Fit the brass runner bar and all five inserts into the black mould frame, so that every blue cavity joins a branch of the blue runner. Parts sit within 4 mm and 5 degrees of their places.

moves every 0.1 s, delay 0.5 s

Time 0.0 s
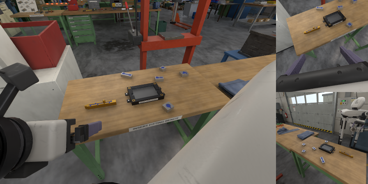C543 R457561290508576564600490500110e403575205 E462542

hold
B500498496
B501493487
B502486474
B503479461
B503473449
B503468440
B503464432
B503461427
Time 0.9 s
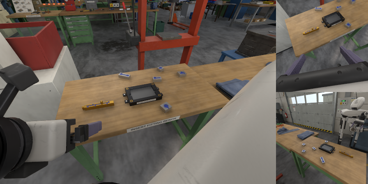C543 R457561290508576564600490500110e403575205 E462542

B503460425
B503460425
B503461428
B502464433
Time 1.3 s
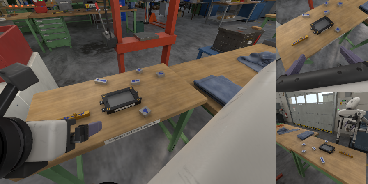C543 R457561290508576564600490500110e403575205 E462542

B502468440
B502474449
B503480461
B502486474
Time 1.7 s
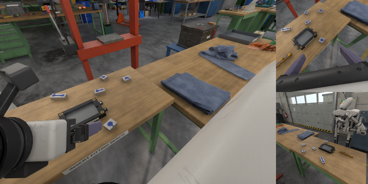C543 R457561290508577564600490500110e403575205 E462542

B501493487
hold
hold
hold
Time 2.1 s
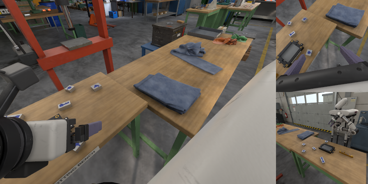C543 R457561290507577564600491500110e402575202 E462542

hold
R489506510499491500460
R475512520498481501460e504486493
R465518528497474501460e508474493
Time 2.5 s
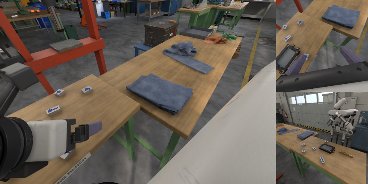C543 R457561290507577564600491500110e403575205 E462542

R460521532496469501500e508463496
R457522533496467501467e507456503
R457522533496466501500e505451514
R457522533496466500500e504449524
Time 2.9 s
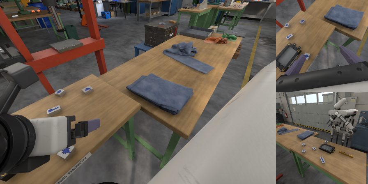C543 R452564294499578563599491513110e404573204 E462542

R457521533497466499500e497461539
R458521532497466499500e489476551
R459522532497466499500e484492560
R460522533497466498500e488495559
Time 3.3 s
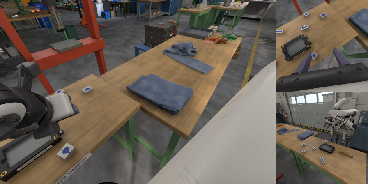C543 R437572306476581553586493550064e406560204 E462542

R461522533498467498500
R461521532498467498500
R462521532498466497500
R462522533499466496500
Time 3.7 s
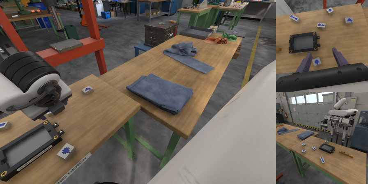C543 R417582322455585528547496588064e403545225 E462542

R463523534500467497500e501511553
R464523533500468497500e504512551
R467523531501469497500e507511550
R474525526501475498500
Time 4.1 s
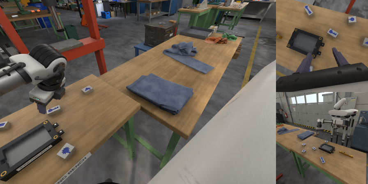C543 R403590333451587505507498600064e401543243 E462542

R481526519501482499500
R489523510501490500500
R495518504
R500510501
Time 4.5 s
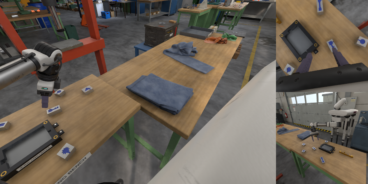C543 R388599347460590482460500592064e402547265 E462542

hold
hold
hold
hold
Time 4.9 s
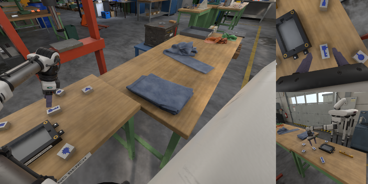C543 R381610354466591474440500580064e403555278 E462542

hold
R499500500
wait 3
E508501
E530502
E563504
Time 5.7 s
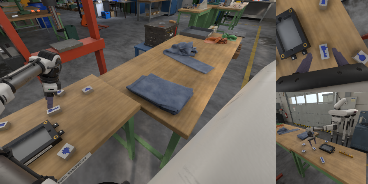C543 R381611354466591475440500580064e403555278 E462542

E597506
E622508
E634509
E630509
E610508
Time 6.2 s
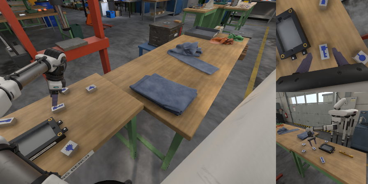C543 R389611361465591477445500584064e406555284 E466543

E577506
hold
hold
hold
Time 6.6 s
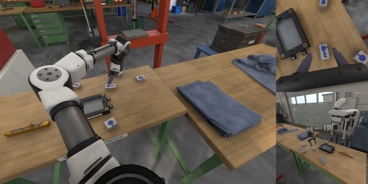C545 R463610396458591497492500600064e441555320 E494544

hold
hold
hold
hold
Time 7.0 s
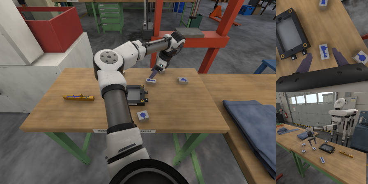C546 R517610397459591510525500597064e472554332 E513546

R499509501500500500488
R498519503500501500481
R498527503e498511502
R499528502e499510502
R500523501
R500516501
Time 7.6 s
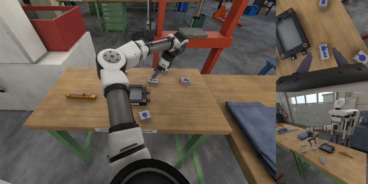C546 R519610397459591511526500597064e473554333 E514546

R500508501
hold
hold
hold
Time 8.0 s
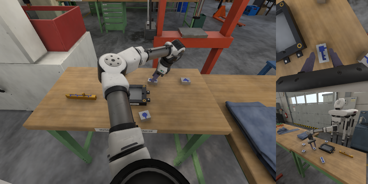C546 R519621398459591511527500596045e473559334 E514546

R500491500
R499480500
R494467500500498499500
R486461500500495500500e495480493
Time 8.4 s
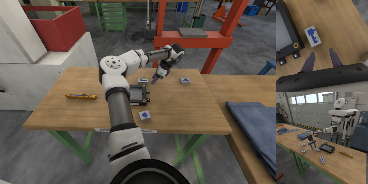C546 R519624398459591511527500596045e473561334 E514546

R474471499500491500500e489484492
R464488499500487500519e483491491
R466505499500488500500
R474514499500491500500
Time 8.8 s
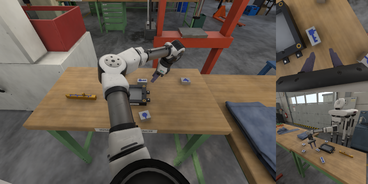C546 R518617398460591511526500597045e472558333 E514546

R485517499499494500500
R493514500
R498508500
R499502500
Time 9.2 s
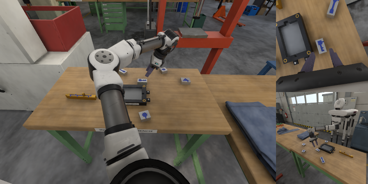C546 R505610398459591505511500599045e467553330 E514546

hold
hold
hold
hold
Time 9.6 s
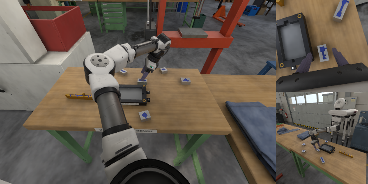C546 R501615398459591502505500600064e464557330 E514546

R501510500500500500481
R501520501
R500523500
R500517500
R500509500
R500504500
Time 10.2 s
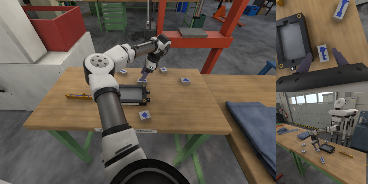C546 R501615398459591502505500600064e464557330 E514546

hold
hold
hold
hold
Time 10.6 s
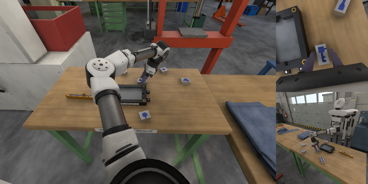C546 R501624398458591502505500600045e464562331 E514546

R500500500500500500460
R500500500500500500460
R500500500500500500460
R500500500500500500461
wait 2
R500493500e501493499
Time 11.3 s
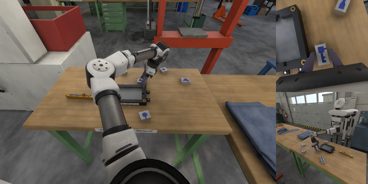C546 R501624398459591502505500600039e464562331 E514546

R500482500e502488498
R499468495e498483495
R497457485e490477489
R492461471501499500500e480475483
R488477457e470480477
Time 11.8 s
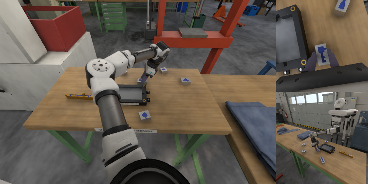C546 R501624398459591502505500600034e464562331 E514546

R485492448499499501500e465487474
R485498445499499500500e466490473
R487502450499498500500e470493475
R489506458e476497479
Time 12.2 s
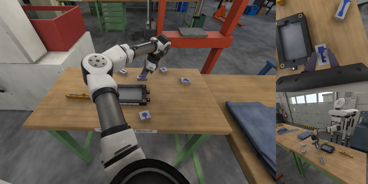C546 R500611394459591502505500600034e459552326 E514546

R492510470e483501486
R495513481e490503492
R498510491
R500505496
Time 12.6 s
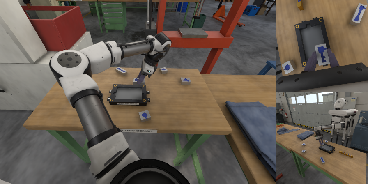C546 R495607375458591502504499600034e448548318 E514546

hold
hold
hold
R500501502
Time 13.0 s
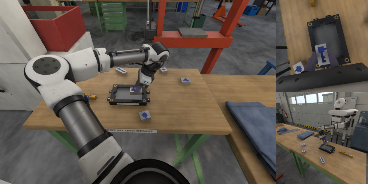C546 R491612362458591501503500600034e440548311 E514546

R499503502
R499507501
R500509500
R501511500
R501511499
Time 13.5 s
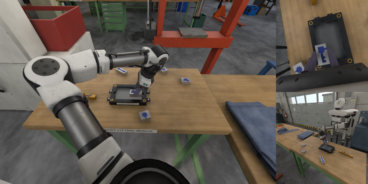C546 R491613361458591501503500600034e440549311 E514546

R501509498
R502505498
R502503498
R502501498
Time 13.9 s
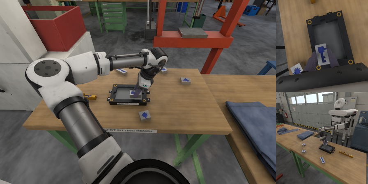C546 R491616362459591501503500600034e440551312 E514546

R501500499
hold
hold
R501500499500500500514
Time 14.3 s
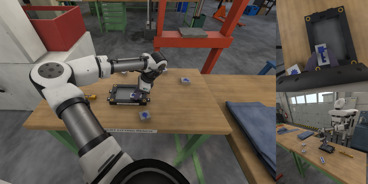C546 R491620361458591501503500600034e440552313 E514546

R501500499500500500510
hold
hold
hold
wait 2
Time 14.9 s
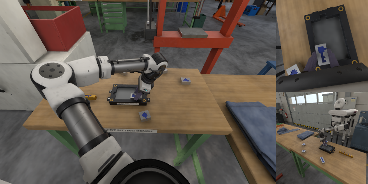C546 R491620361458591502503500600034e440553313 E514546

hold
hold
hold
R500488500
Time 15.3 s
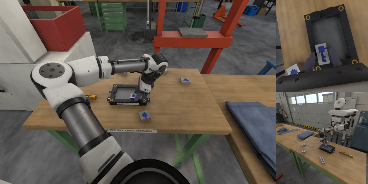C546 R492620361458591501503500600044e440553313 E514546

R502476504500502500500e504486498
R511469517500508500500e513484505
R521472531500515500520e522489514
R529482542500520501500e529497521
R533493548500523501500e532503524
R535499551501524501500e533506524
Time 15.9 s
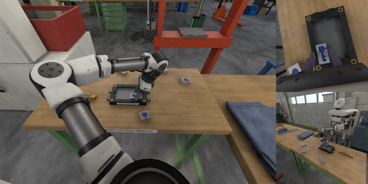C546 R492617361458591502503500600044e440552313 E514546

R535501551501524501500e532507522
R535501551501525500500e531509520
R535501551501525500500e531510518
R536501551502525500500e533510517
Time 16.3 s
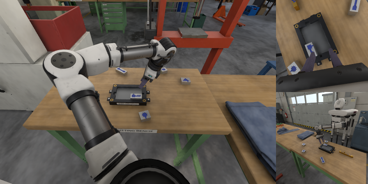C546 R503607377459591512530501595047e451548320 E514546

R536502551502525500500e534511516
R536504550502524500500e535514515
R534507547502523500500e534515513
R530513540502520500500e531516511
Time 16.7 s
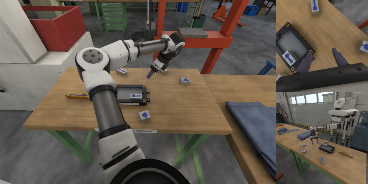C546 R516607396464590524558501582064e462551327 E514546

R524516533502517500500
R517515524501512500500
R510512515501507500500
R505506507501504500500
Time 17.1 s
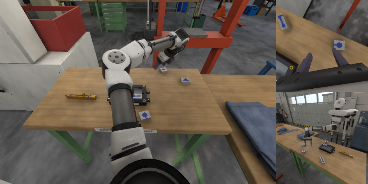C546 R531608417475590536582500557064e477555334 E514546

hold
hold
hold
R500511498500500500492
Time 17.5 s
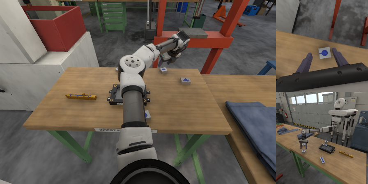C546 R540614429482590541592501539064e489562338 E514546

R500520497500501500500
R500522498
R500517499
R500510499
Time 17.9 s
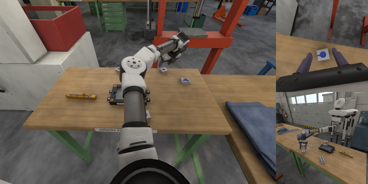C546 R541615430483589542593500536064e490563338 E514546

hold
hold
hold
hold
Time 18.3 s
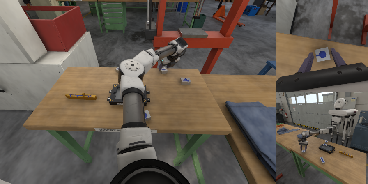C546 R541622429484589542593500535056e488566338 E514546

R500500500500500500460
R500500500500500500460
R500500500500500500460
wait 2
R500500500500500500460
R500500500500500500490
R500500500500500500490
R500494500500500500490
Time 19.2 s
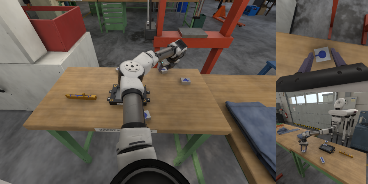C546 R541624429484589542594500535052e488568338 E514546

R500485500e500490498
R497471497501498500500e498481497
R492459490501494500500
R482461480500488500500
R471475469499480500500
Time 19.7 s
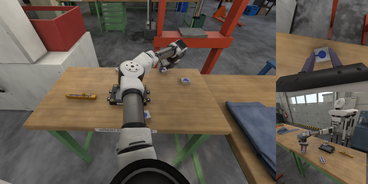C546 R541624429484589542594500535043e488568338 E514546

R465489462500475500500e470484490
R462496459500473500500e469486489
R462499457499473501500e470488487
R462500457499473500500e472491488
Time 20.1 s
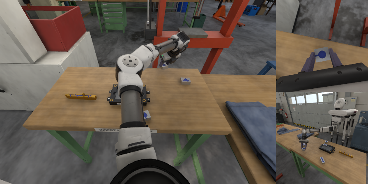C546 R539611426481589542591500541043e487561337 E514546

R462499457499473500500e472492487
R462498456500472500500e471492485
R464500456500473501500e473494485
R466501458499474501500e474496485
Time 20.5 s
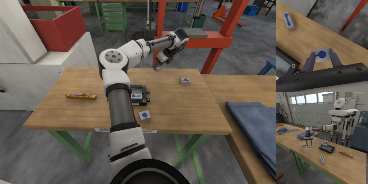C546 R524607411469589533572499570043e475554333 E514546

R469504463499476500500e476498486
R474508469499480500500e479500487
R481511477500486500500
R489511486500491500500
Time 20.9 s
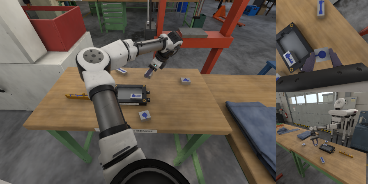C546 R508607393459589519540499592043e462551327 E514546

R494508492500495500500
hold
hold
hold
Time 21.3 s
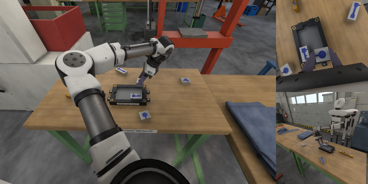C546 R496609378455589504510500600043e452550321 E514546

R501502500
R501504500500499500500
R500507500
R500509500
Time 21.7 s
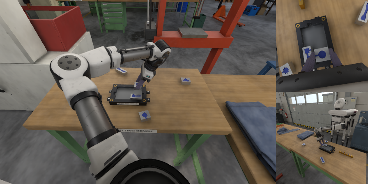C546 R494612376455589502503500600043e449551320 E514546

R500511500
R501511500
R502509500
R502507501
R502504502
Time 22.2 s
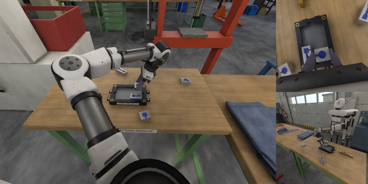C546 R494614376455589501503500600043e449552320 E514546

R502501502
hold
hold
R501501501500500500514
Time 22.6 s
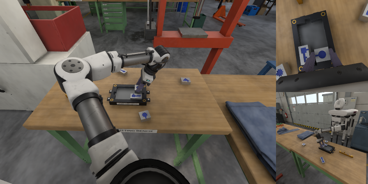C546 R494619376455589501503500600043e449555321 E514546

R501501501500500500510
hold
hold
R501500501
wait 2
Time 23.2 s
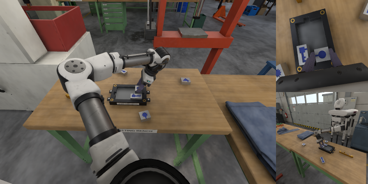C546 R495620376454589501503500600043e450556322 E514546

hold
R499490500e500491497
R498480502500501500500
R492471512501504500500
R485470523500508500511
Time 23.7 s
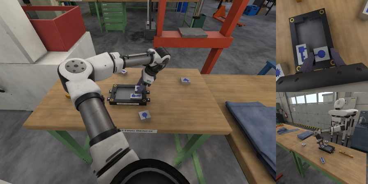C546 R495620377454589501503500600053e450556322 E514546

R478479535500512500500
R474492542500515500500e499499499
R472499545500516500500e499502500
R472500545500517500500e500505502
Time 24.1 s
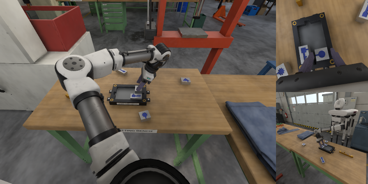C546 R494613379454589503505499600053e450552321 E514546

R472500545500517500500e501508504
R472502545501516500500e502510505
R474505544501516500500e504511506
R475508541501515500500e505513507
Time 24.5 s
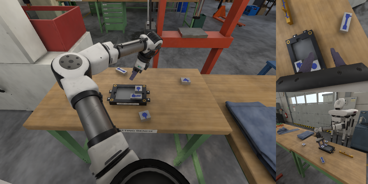C546 R485608392456589510522500598062e449551320 E514546

R480512534501513500500e505514508
R485515526501510500500e504513507
R490515517501507500500
R494512511501504500500
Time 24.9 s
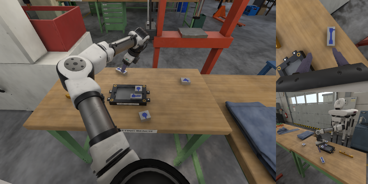C546 R472608413460589520546501589064e451555322 E514546

R497507506
hold
R500500500500500500500
hold
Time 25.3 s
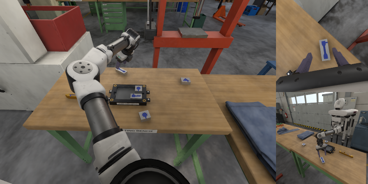C546 R465613424463589526558501581064e453559325 E514546

R500501500500500500481
R501510501500501500500
R501519501
R501522501500501500500
R500518501
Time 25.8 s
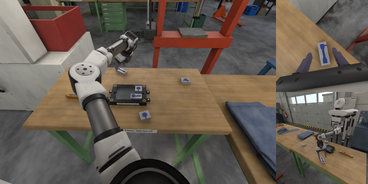C546 R464615426464589527560500580064e453562326 E514546

R500510500
hold
hold
hold
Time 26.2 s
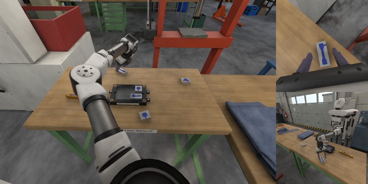C546 R464621427464589527561500579049e453565326 E514546

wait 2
R500500500500500500460
R500500500500500500460
R500500500500500500460
hold
R500500500500500500463
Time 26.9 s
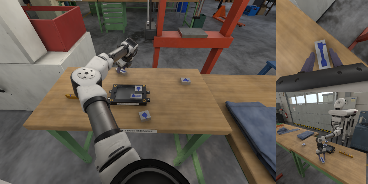C546 R464624427464589527561500579045e452566326 E514546

hold
R500494500
R500483500
R500467495500499500500e499481495
R502454484500496500500e495472490
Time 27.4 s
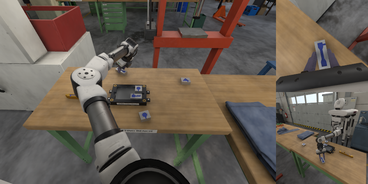C546 R464624427464589528561500579034e452566326 E514546

R504458469501491500500e487472485
R506476454500487500500e480477479
R507491444500484501500e477482477
R507497440500483501500e478485477
R508498440500483500500e481486478
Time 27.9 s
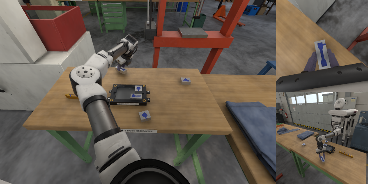C546 R464618426464590527561500579034e452563325 E514546

R508499440499483500500e483489479
R508499441499483500500e485490480
R508499441499483500500e486491480
R507502446500485500500e488493482
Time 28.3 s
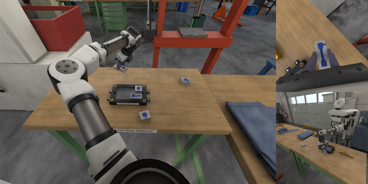C546 R467607409460589521547500588034e445553317 E514546

R506506455500487500500e490498487
R505510467499490500500e493501492
R504512479499493500500e496502497
R502509488
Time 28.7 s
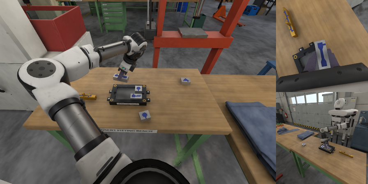C546 R470607384456589511524500597034e437548308 E514546

hold
hold
hold
R500501500
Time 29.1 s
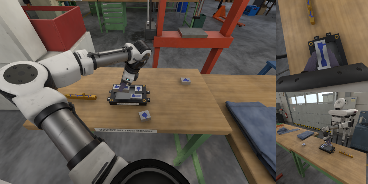C546 R472610364455589502505500600034e432547302 E514546

R500504500
R500506500
R500506500
R501505500
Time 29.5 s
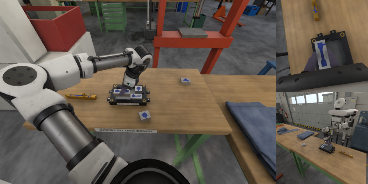C546 R472612362455589501503500600034e432548302 E514546

R502504500
R502503500
R501503499
R501504499
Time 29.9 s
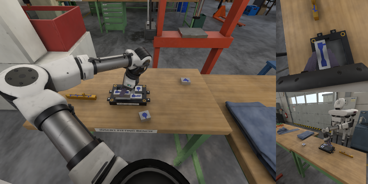C546 R472615362455589501503500600034e431549302 E514546

R500506499
R500505499
R500504498
R500502498
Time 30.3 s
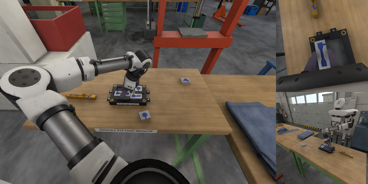C546 R473617362455589501503500600034e431550303 E514546

R500501498
hold
hold
R500500499499500500514
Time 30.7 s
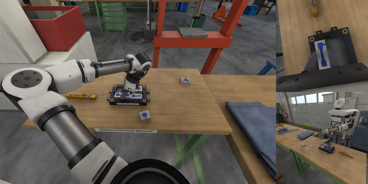C546 R473620362455589501503500600034e431552303 E514546

R500500499499500500510
hold
hold
hold
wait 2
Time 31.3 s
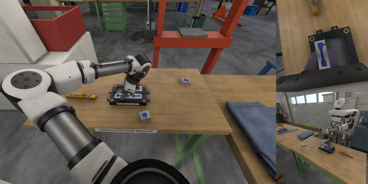C546 R473621362455589501503500600034e431552303 E514546

hold
hold
hold
R501489500501499500500
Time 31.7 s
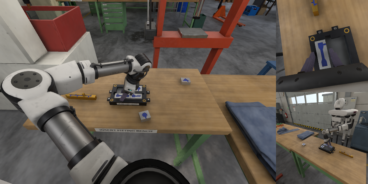C546 R473621361455589501503501600044e431552303 E514546

R503477501503497500500e503485496
R514469507512489498500
R527470514522480496520
R538482519528474492500
R543493521530470487500e510501512
R544500521528468482500e509507513
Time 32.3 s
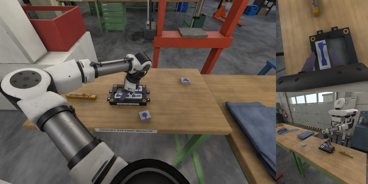C546 R473618361455589501502500600044e431552303 E514546

R545500521525468478500e508511514
R546500521522467475500e507515515
R545500520518467472500
R546501519513467470500
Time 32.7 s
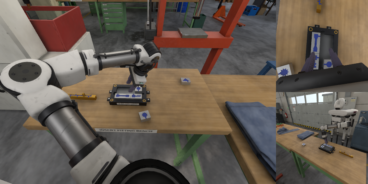C546 R485608368460590518471469591044e434547304 E514546

R546501519509467469500
R546500518504467469500e513523518
R546500517499467469500e515522518
R546500516495466470500e520522520
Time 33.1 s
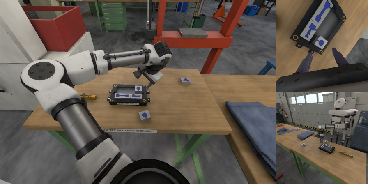C546 R507607377481591536419464546064e439553312 E514546

R546501516491466471500e522523520
R545500516487466473500e526521520
R544500515483466476500e532518521
R545500515480466480500e536514520
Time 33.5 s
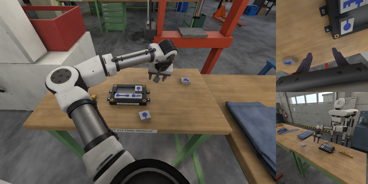C546 R526607385504592538400505499064e444563320 E514546

R545501515478466483500e540510519
R543505514476467487500e545508518
R540509513476468490500e547508516
R536513511478471494500e546506513
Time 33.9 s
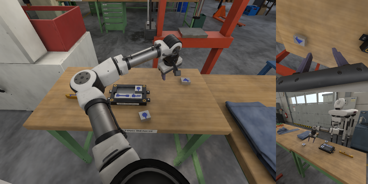C546 R546608391523593528422535448064e456571329 E514546

R530514510482475497500e540503509
R521512507487482499500
R514509505491488500500
R507505502
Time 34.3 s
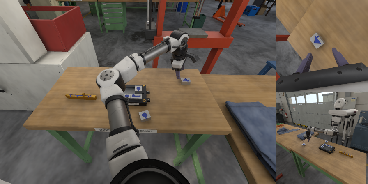C546 R562609396532594511459525412064e470574335 E514546

R502502501499498500500
R499500500
hold
hold
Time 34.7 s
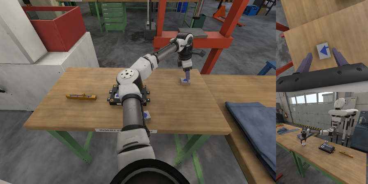C546 R574616400534594498492501400064e489577339 E514546

Re499490500
R500500500e498480499
Re499478499
Re499478498
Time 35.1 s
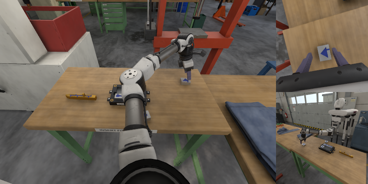C546 R574616400534594498494500400064e490577339 E514546

R500500500e501477498
Re501484498
R500500500
hold
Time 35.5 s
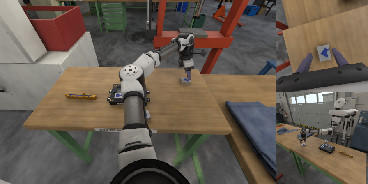C546 R574615400534594498494500400064e489570339 E514546

hold
R499506499
R499512497500501500492
R498517497
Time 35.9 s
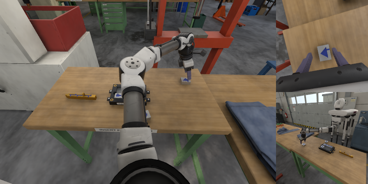C546 R574615400534594498494500400064e489564338 E514546

R499517498
R499515499
R500511500
hold
R500502500
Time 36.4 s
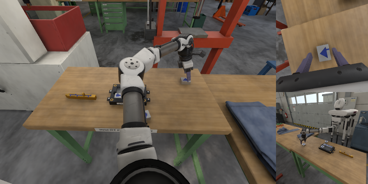C546 R574617400534594498493500400064e488565338 E514546

hold
hold
hold
hold
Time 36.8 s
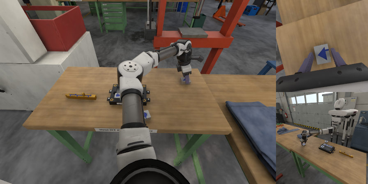C546 R574624399534594498493500400056e487568338 E514546

R500500500500500500460
R500500500500500500460
R500500500500500500460
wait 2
R500500500500500500460
R500500500500500500490
R500500500500500500490
R500494500500500500490
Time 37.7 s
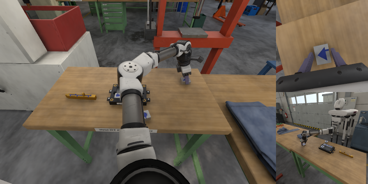C546 R574624399534594498493500400044e487568338 E514546

R500484500
R496469499500500500500e499482498
R488456497e491477495
R474459494e477477492
R460475489
R450490487500499500500
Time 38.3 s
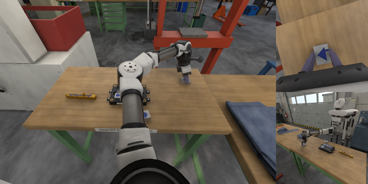C546 R573623399534594498493500400044e487567338 E514546

R448496486
R447498486e453497481
R447498486499499500500e455496478
R447498485e457497476
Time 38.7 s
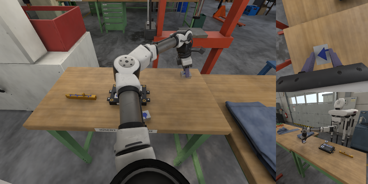C546 R566608397534594498493500400044e478559335 E514546

R447499485e459500475
R447499486500500500500e461501473
R447499486e463501471
R447499486500499500500e466502471
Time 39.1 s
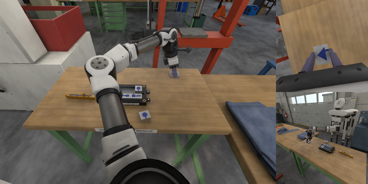C546 R544607392534594498494500400044e458558327 E514546

R447499486e468504470
R448499486e471502469
R449501486499499500500e474504470
R455503488e479505474
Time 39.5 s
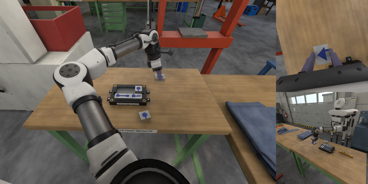C546 R522607386534594499495500400044e441558316 E514546

R463508491e483506478
R473510493500500500500e488506484
R482510495e491506488
R490507497e495504493
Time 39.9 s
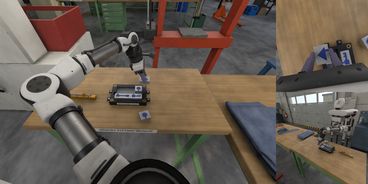C546 R500607380534594499496500400044e429560303 E514546

hold
hold
R500498500
hold
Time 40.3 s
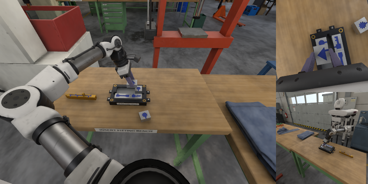C546 R486611377534594499497500400044e424562297 E514546

R499500500
R499503499
R500506499
R500508499
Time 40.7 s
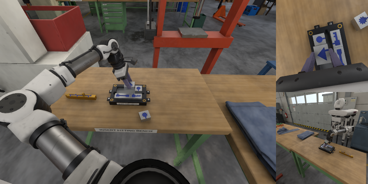C546 R484613376534594499497500400044e423563296 E514546

R500510500
R500511500
R501510501
R501507501
R502504502
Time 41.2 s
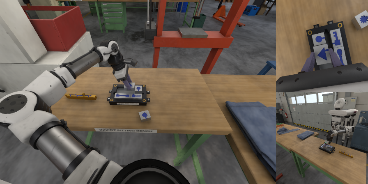C546 R484615376534594499497500400044e422564296 E514546

R502502502
hold
hold
R501501501500500500514
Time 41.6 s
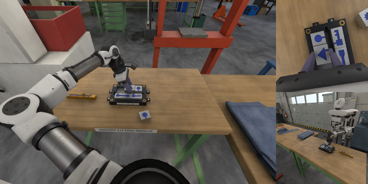C546 R484620376534594499497500400044e422566296 E514546

R501501501500500500510
hold
hold
hold
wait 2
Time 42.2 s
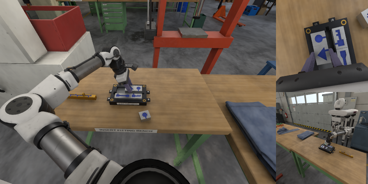C546 R484621377534594499497500400044e422567297 E514546

hold
hold
hold
hold
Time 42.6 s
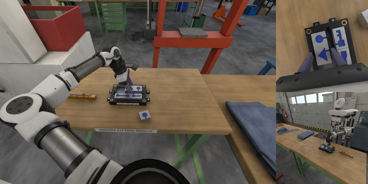C546 R485621377534594499497500400057e423567297 E514546

R500490499
R501479497500499500500e500486496
R506470487500497500500e497480489
R512469475500495499510e493480481
R517479463500493499500
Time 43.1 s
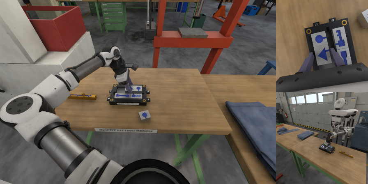C546 R485621377534594499497500400054e423567297 E514546

R520491456500491499500
R522498453500490499500
R522500452500490499500e490489468
R521503453500491498500e493489470
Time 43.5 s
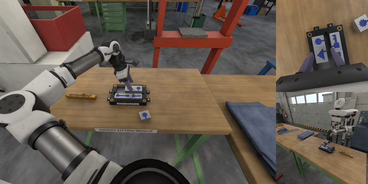C546 R486612373534594500500500400054e422563295 E514546

R520506456499491498500
R516511464499493499500
R513514473500495499500
R509515482500497499500
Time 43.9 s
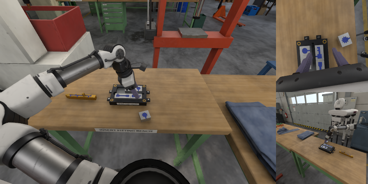C546 R496608352535594506515501401064e416556280 E514546

R505512489500498499500
R502506495
R501502498
hold
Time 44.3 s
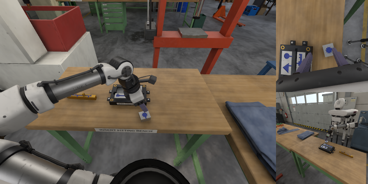C546 R503612337535593510526501403064e414553271 E514546

hold
R499510500500500500492
R499519499
R499521499
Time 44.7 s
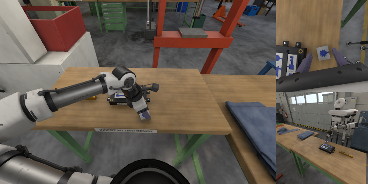C546 R504616334536593511527500404064e414554269 E514546

R500517500
R500510500e501500502
hold
hold
hold
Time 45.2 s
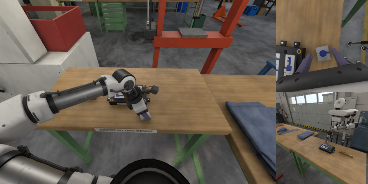C546 R504621334536593511527500404056e413557270 E514546

hold
hold
R500500500500500500460
R500500500500500500460
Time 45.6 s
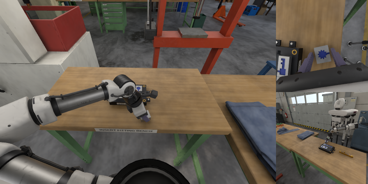C546 R504624334536593510527500404056e413557270 E514546

R500500500500500500460
hold
R500500500500500500460
R500500500500500500490
R500495500500500500490
R500485500500500500490
R498472503
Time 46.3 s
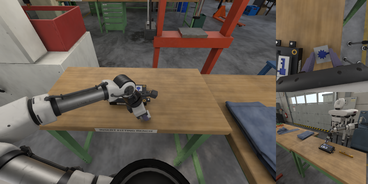C546 R504624333536593510527500404044e413557270 E514546

R493460509500502500500
R485462519500504500500
R476475530500506500500
R471488538500508500500e501508514
R468495541500508500500e502510518
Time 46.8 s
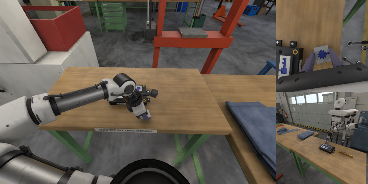C546 R504620333536593510527500404044e414555269 E514546

R468499541500508500500e503511520
R467500541501508500500e505510522
R468500541501508500500e506510523
R469501539501508500500e508508525
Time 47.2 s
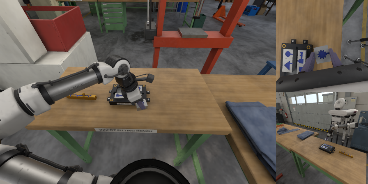C546 R496607343536593508521500402044e414556272 E514546

R473504535500507500500
R477508529500506500500
R483511521501504501500
R490511513501503501500
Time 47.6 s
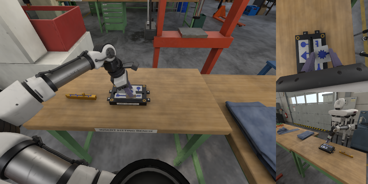C546 R484607358537593503510500401044e415559279 E514546

R495508506
hold
hold
hold
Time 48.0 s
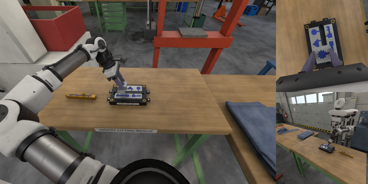C546 R472610374538593499499499400044e419565290 E514546

hold
R500501500
R500504500
R500506500
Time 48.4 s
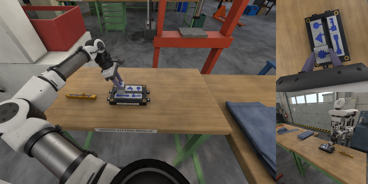C546 R470613376537593499497500400044e419566291 E514546

R500506500
R501505499
R501504499
R501504500
R500504500
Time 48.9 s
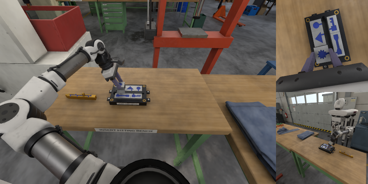C546 R470614376537593499497500400044e419567291 E514546

R500505500
R500506501e500500500
R500505501
R500503501
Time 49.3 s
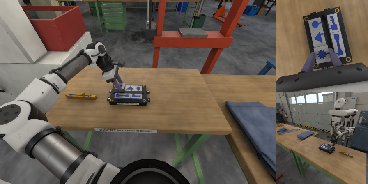C546 R470616376537593499497500400044e419568291 E514546

R500502502
R500501502
R500500501
hold
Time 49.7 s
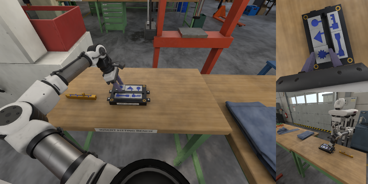C546 R471619376537593499497500400044e419569291 E514546

hold
R500501501500500500514
R500501501500500500510
hold
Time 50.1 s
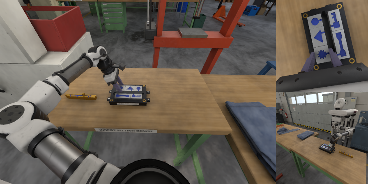C546 R471621377537593499497500400044e419570292 E514546

hold
hold
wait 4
R500490500
R497479499501502501500
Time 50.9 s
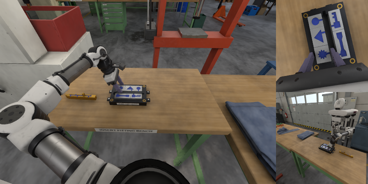C546 R471621377537593499497500400054e419570292 E514546

R486470497505512503500
R473470494508522505482e498485491
R464480492510530507500e496490488
R459493490511535508500e494496486
R457500490511538509500
R456501489510538509500
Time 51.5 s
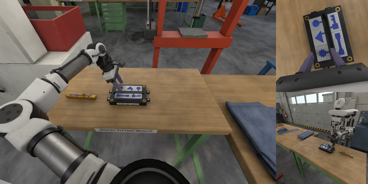C546 R468614377535594499490503401054e419567291 E514546

R456500489508539509500e494501486
R456501490506539509500e495499486
R457502490505538509500e496498489
R459504490504536509500e495501486
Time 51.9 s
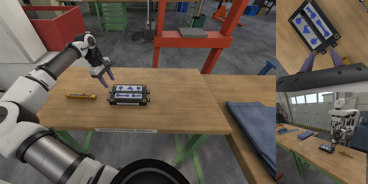C546 R454608373526597499450513414042e418564287 E514546

R465507492503532508500e496502489
R471510494502527507500e497502492
R479511495501519505500
R486508496500513503500
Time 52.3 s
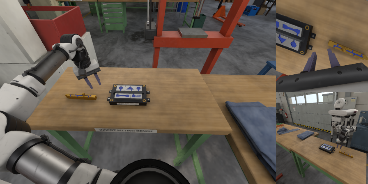C546 R435609369513599499411511456036e415565281 E514546

R493505498500507502500
hold
hold
hold
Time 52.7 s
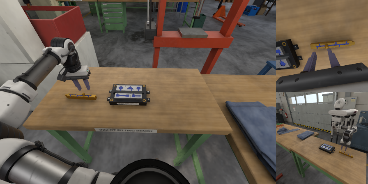C546 R420612365501600500400501501036e413566276 E514546

R500510500500500500490
R499519500
R499522500
R499517501
R500510500
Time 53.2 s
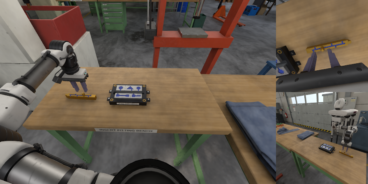C546 R419613365500600500400500507036e413566275 E514546

hold
R500500500
hold
hold
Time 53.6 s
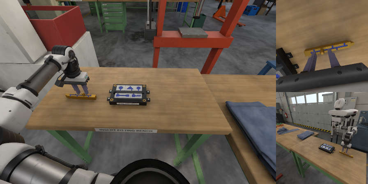C546 R418620365500600500400500507026e412571275 E514546

hold
R500500500500500500474
hold
hold
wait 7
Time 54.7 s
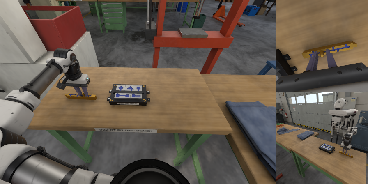C546 R418622365500600500400500507026e412572275 E514546

R500494500
R500483500e501489500
R501467500500503500500e502482500
R504454500500507500500e504476503
R507458501500511500500e505479504
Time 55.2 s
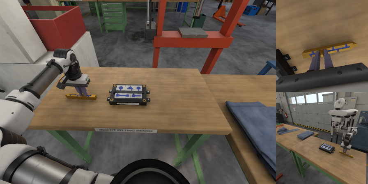C546 R418622365500600500400500507013e412572275 E514546

R510475501501516501500
R512490501501519501500
R513497500500519501500
R513498501500519500500
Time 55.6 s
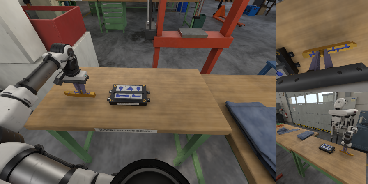C546 R419614365500600500401500510013e413569275 E514546

R513498501500520500500e501499503
R512498500500520501500e501498503
R512497500500519501500e501499503
R513498500500519500500e501501504
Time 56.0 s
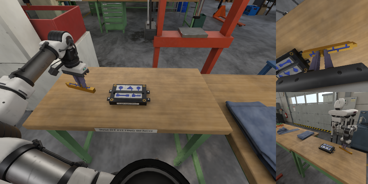C546 R424605365500600500407500536013e414563277 E514546

R513498501501519500500e501501504
R513498501501519500500e501500503
R513497501501519500500e501500503
R513497501500519501500e501502503
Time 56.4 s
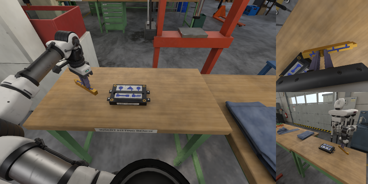C546 R428605366500600500419500559013e414564278 E514546

R512497500500519501500e501501503
R512498500500520500500e501500503
R513498500501520500500e501500503
R513498501501519500500e502495503
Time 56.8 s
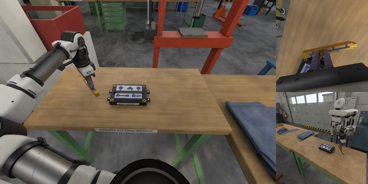C546 R434605366500600500439500579013e414565279 E514546

R513498501500519500500e503486501
R512497501500519500500e503488502
R512497500501519500500e502496503
R512498501501519500500e501501503
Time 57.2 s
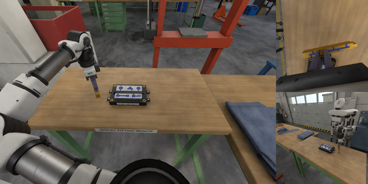C546 R440605366500600500468500595013e415566281 E514546

R513498501501519500500e502501506
R513497500500519500500e502500505
R513497500500520500500e502501505
R512497501501520500500e502503506
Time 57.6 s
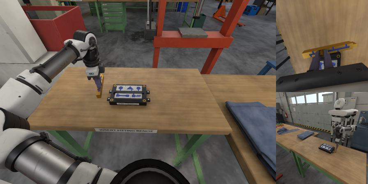C546 R445605367500600500492500600013e416562282 E514546

R512498501501519500500e502503506
R513498500501519500500e502501505
R513498500500519500500e502501505
R513497501500519499500e503501507
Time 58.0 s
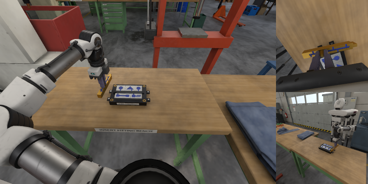C546 R451605367500600500525500597013e417563285 E514546

R512497501500519499500e503502507
R512498501501519500500e503500506
R513498500501519500500e503500506
R513497500501520500500e503501506
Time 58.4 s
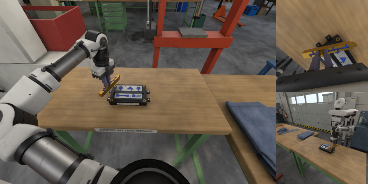C546 R455605367499600500548500588013e417564286 E514546

R513497500500520499500e503492503
R513498501500519499500e504486503
R512498501501519500500e504490504
R513498501501519500500e503499505
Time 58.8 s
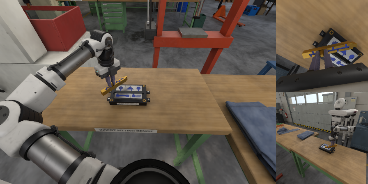C546 R461605368500600500573500568013e419565290 E514546

R513498500500519499500e503502506
R513499500500519499500e503504507
R512503500500519500500e503505507
R511506501500517500500e503506507
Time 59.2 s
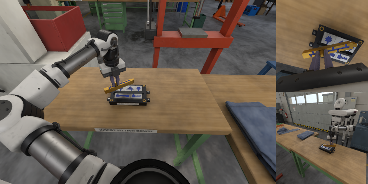C546 R466606368500600500588500548013e420562291 E514546

R510508501500515499500e502506505
R508507500501512499500
R505505500500508499500
R503503500500505499500
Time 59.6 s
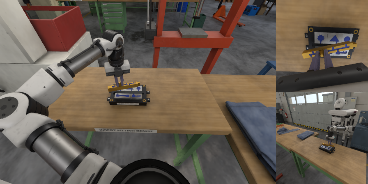C546 R472606368500600500599500517013e422563294 E514546

hold
R501498499500500500500
R500497499
hold
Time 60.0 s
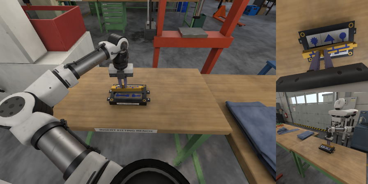C546 R475610368500600500600500499013e422565296 E514546

hold
R501501500
R501504500
R501505499
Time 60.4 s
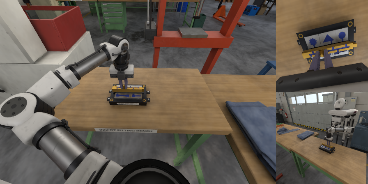C546 R476611368500600500600500498013e422566296 E514546

R500504499
R500503500
R500502500
R500502500
R500503500
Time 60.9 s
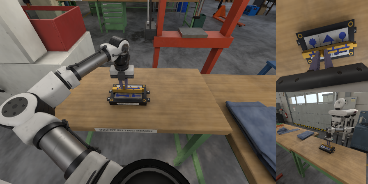C546 R476612368500600500600500498013e422567296 E514546

hold
hold
hold
R500501499
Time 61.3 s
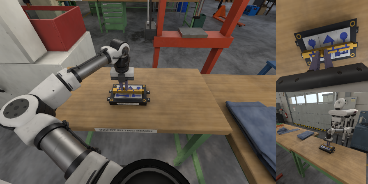C546 R476615368500600500600500498013e422568296 E514546

R500504499e500500500
R500505499e499502499
R500503500e499502499
Re500500500
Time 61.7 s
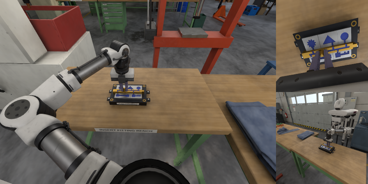C546 R476616368500600500600500498013e422569296 E514546

hold
hold
R500501500500500500515
hold
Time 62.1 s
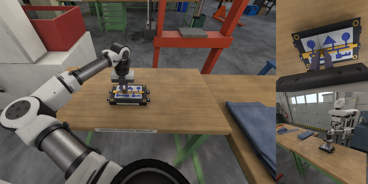C546 R476618368500600500600500498013e422570296 E514546

hold
hold
hold
hold
R500488499501500500500
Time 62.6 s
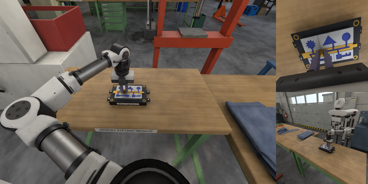C546 R476619368500600500600500498016e422570296 E514546

R501474499502500500540
R501460496506500500540e497480490
R502453492511500500540e493478481
R503455488516500500540e489483473
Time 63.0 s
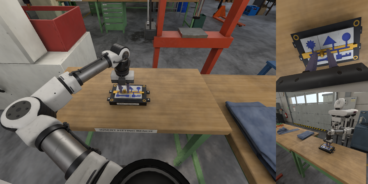C546 R476619368500600500600500498028e422570296 E514546

R504463486518500500540e488489470
R503471488517500500540
R502476490514500499539
R502482493510500499500
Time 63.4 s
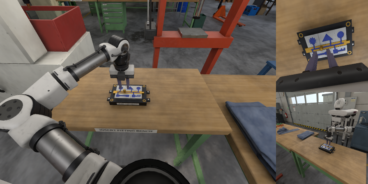C546 R476607367500600506600500498035e421566294 E514546

R502488495507500500500
R501494498504500500500
R500498499
hold
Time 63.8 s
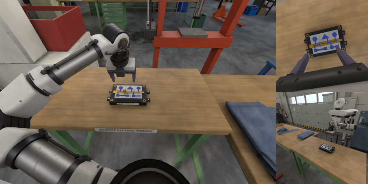C546 R478590361500594533600500498100e416560281 E514546

R500500500
hold
hold
hold
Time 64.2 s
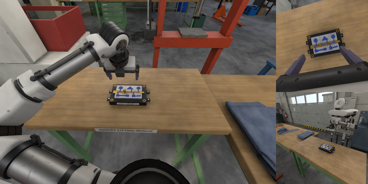C546 R478587360501592539600500498110e415560278 E514546

hold
hold
hold
hold
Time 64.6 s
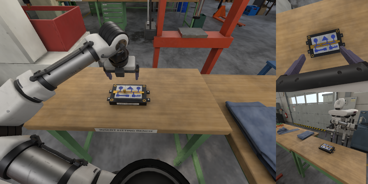C546 R478587360501592539600500498110e415560278 E514546

hold
hold
hold
hold
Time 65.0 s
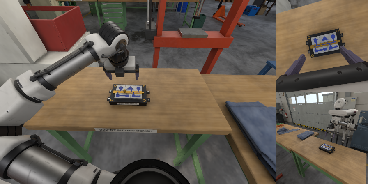C546 R478587360501592539600500498110e415560278 E514546

done
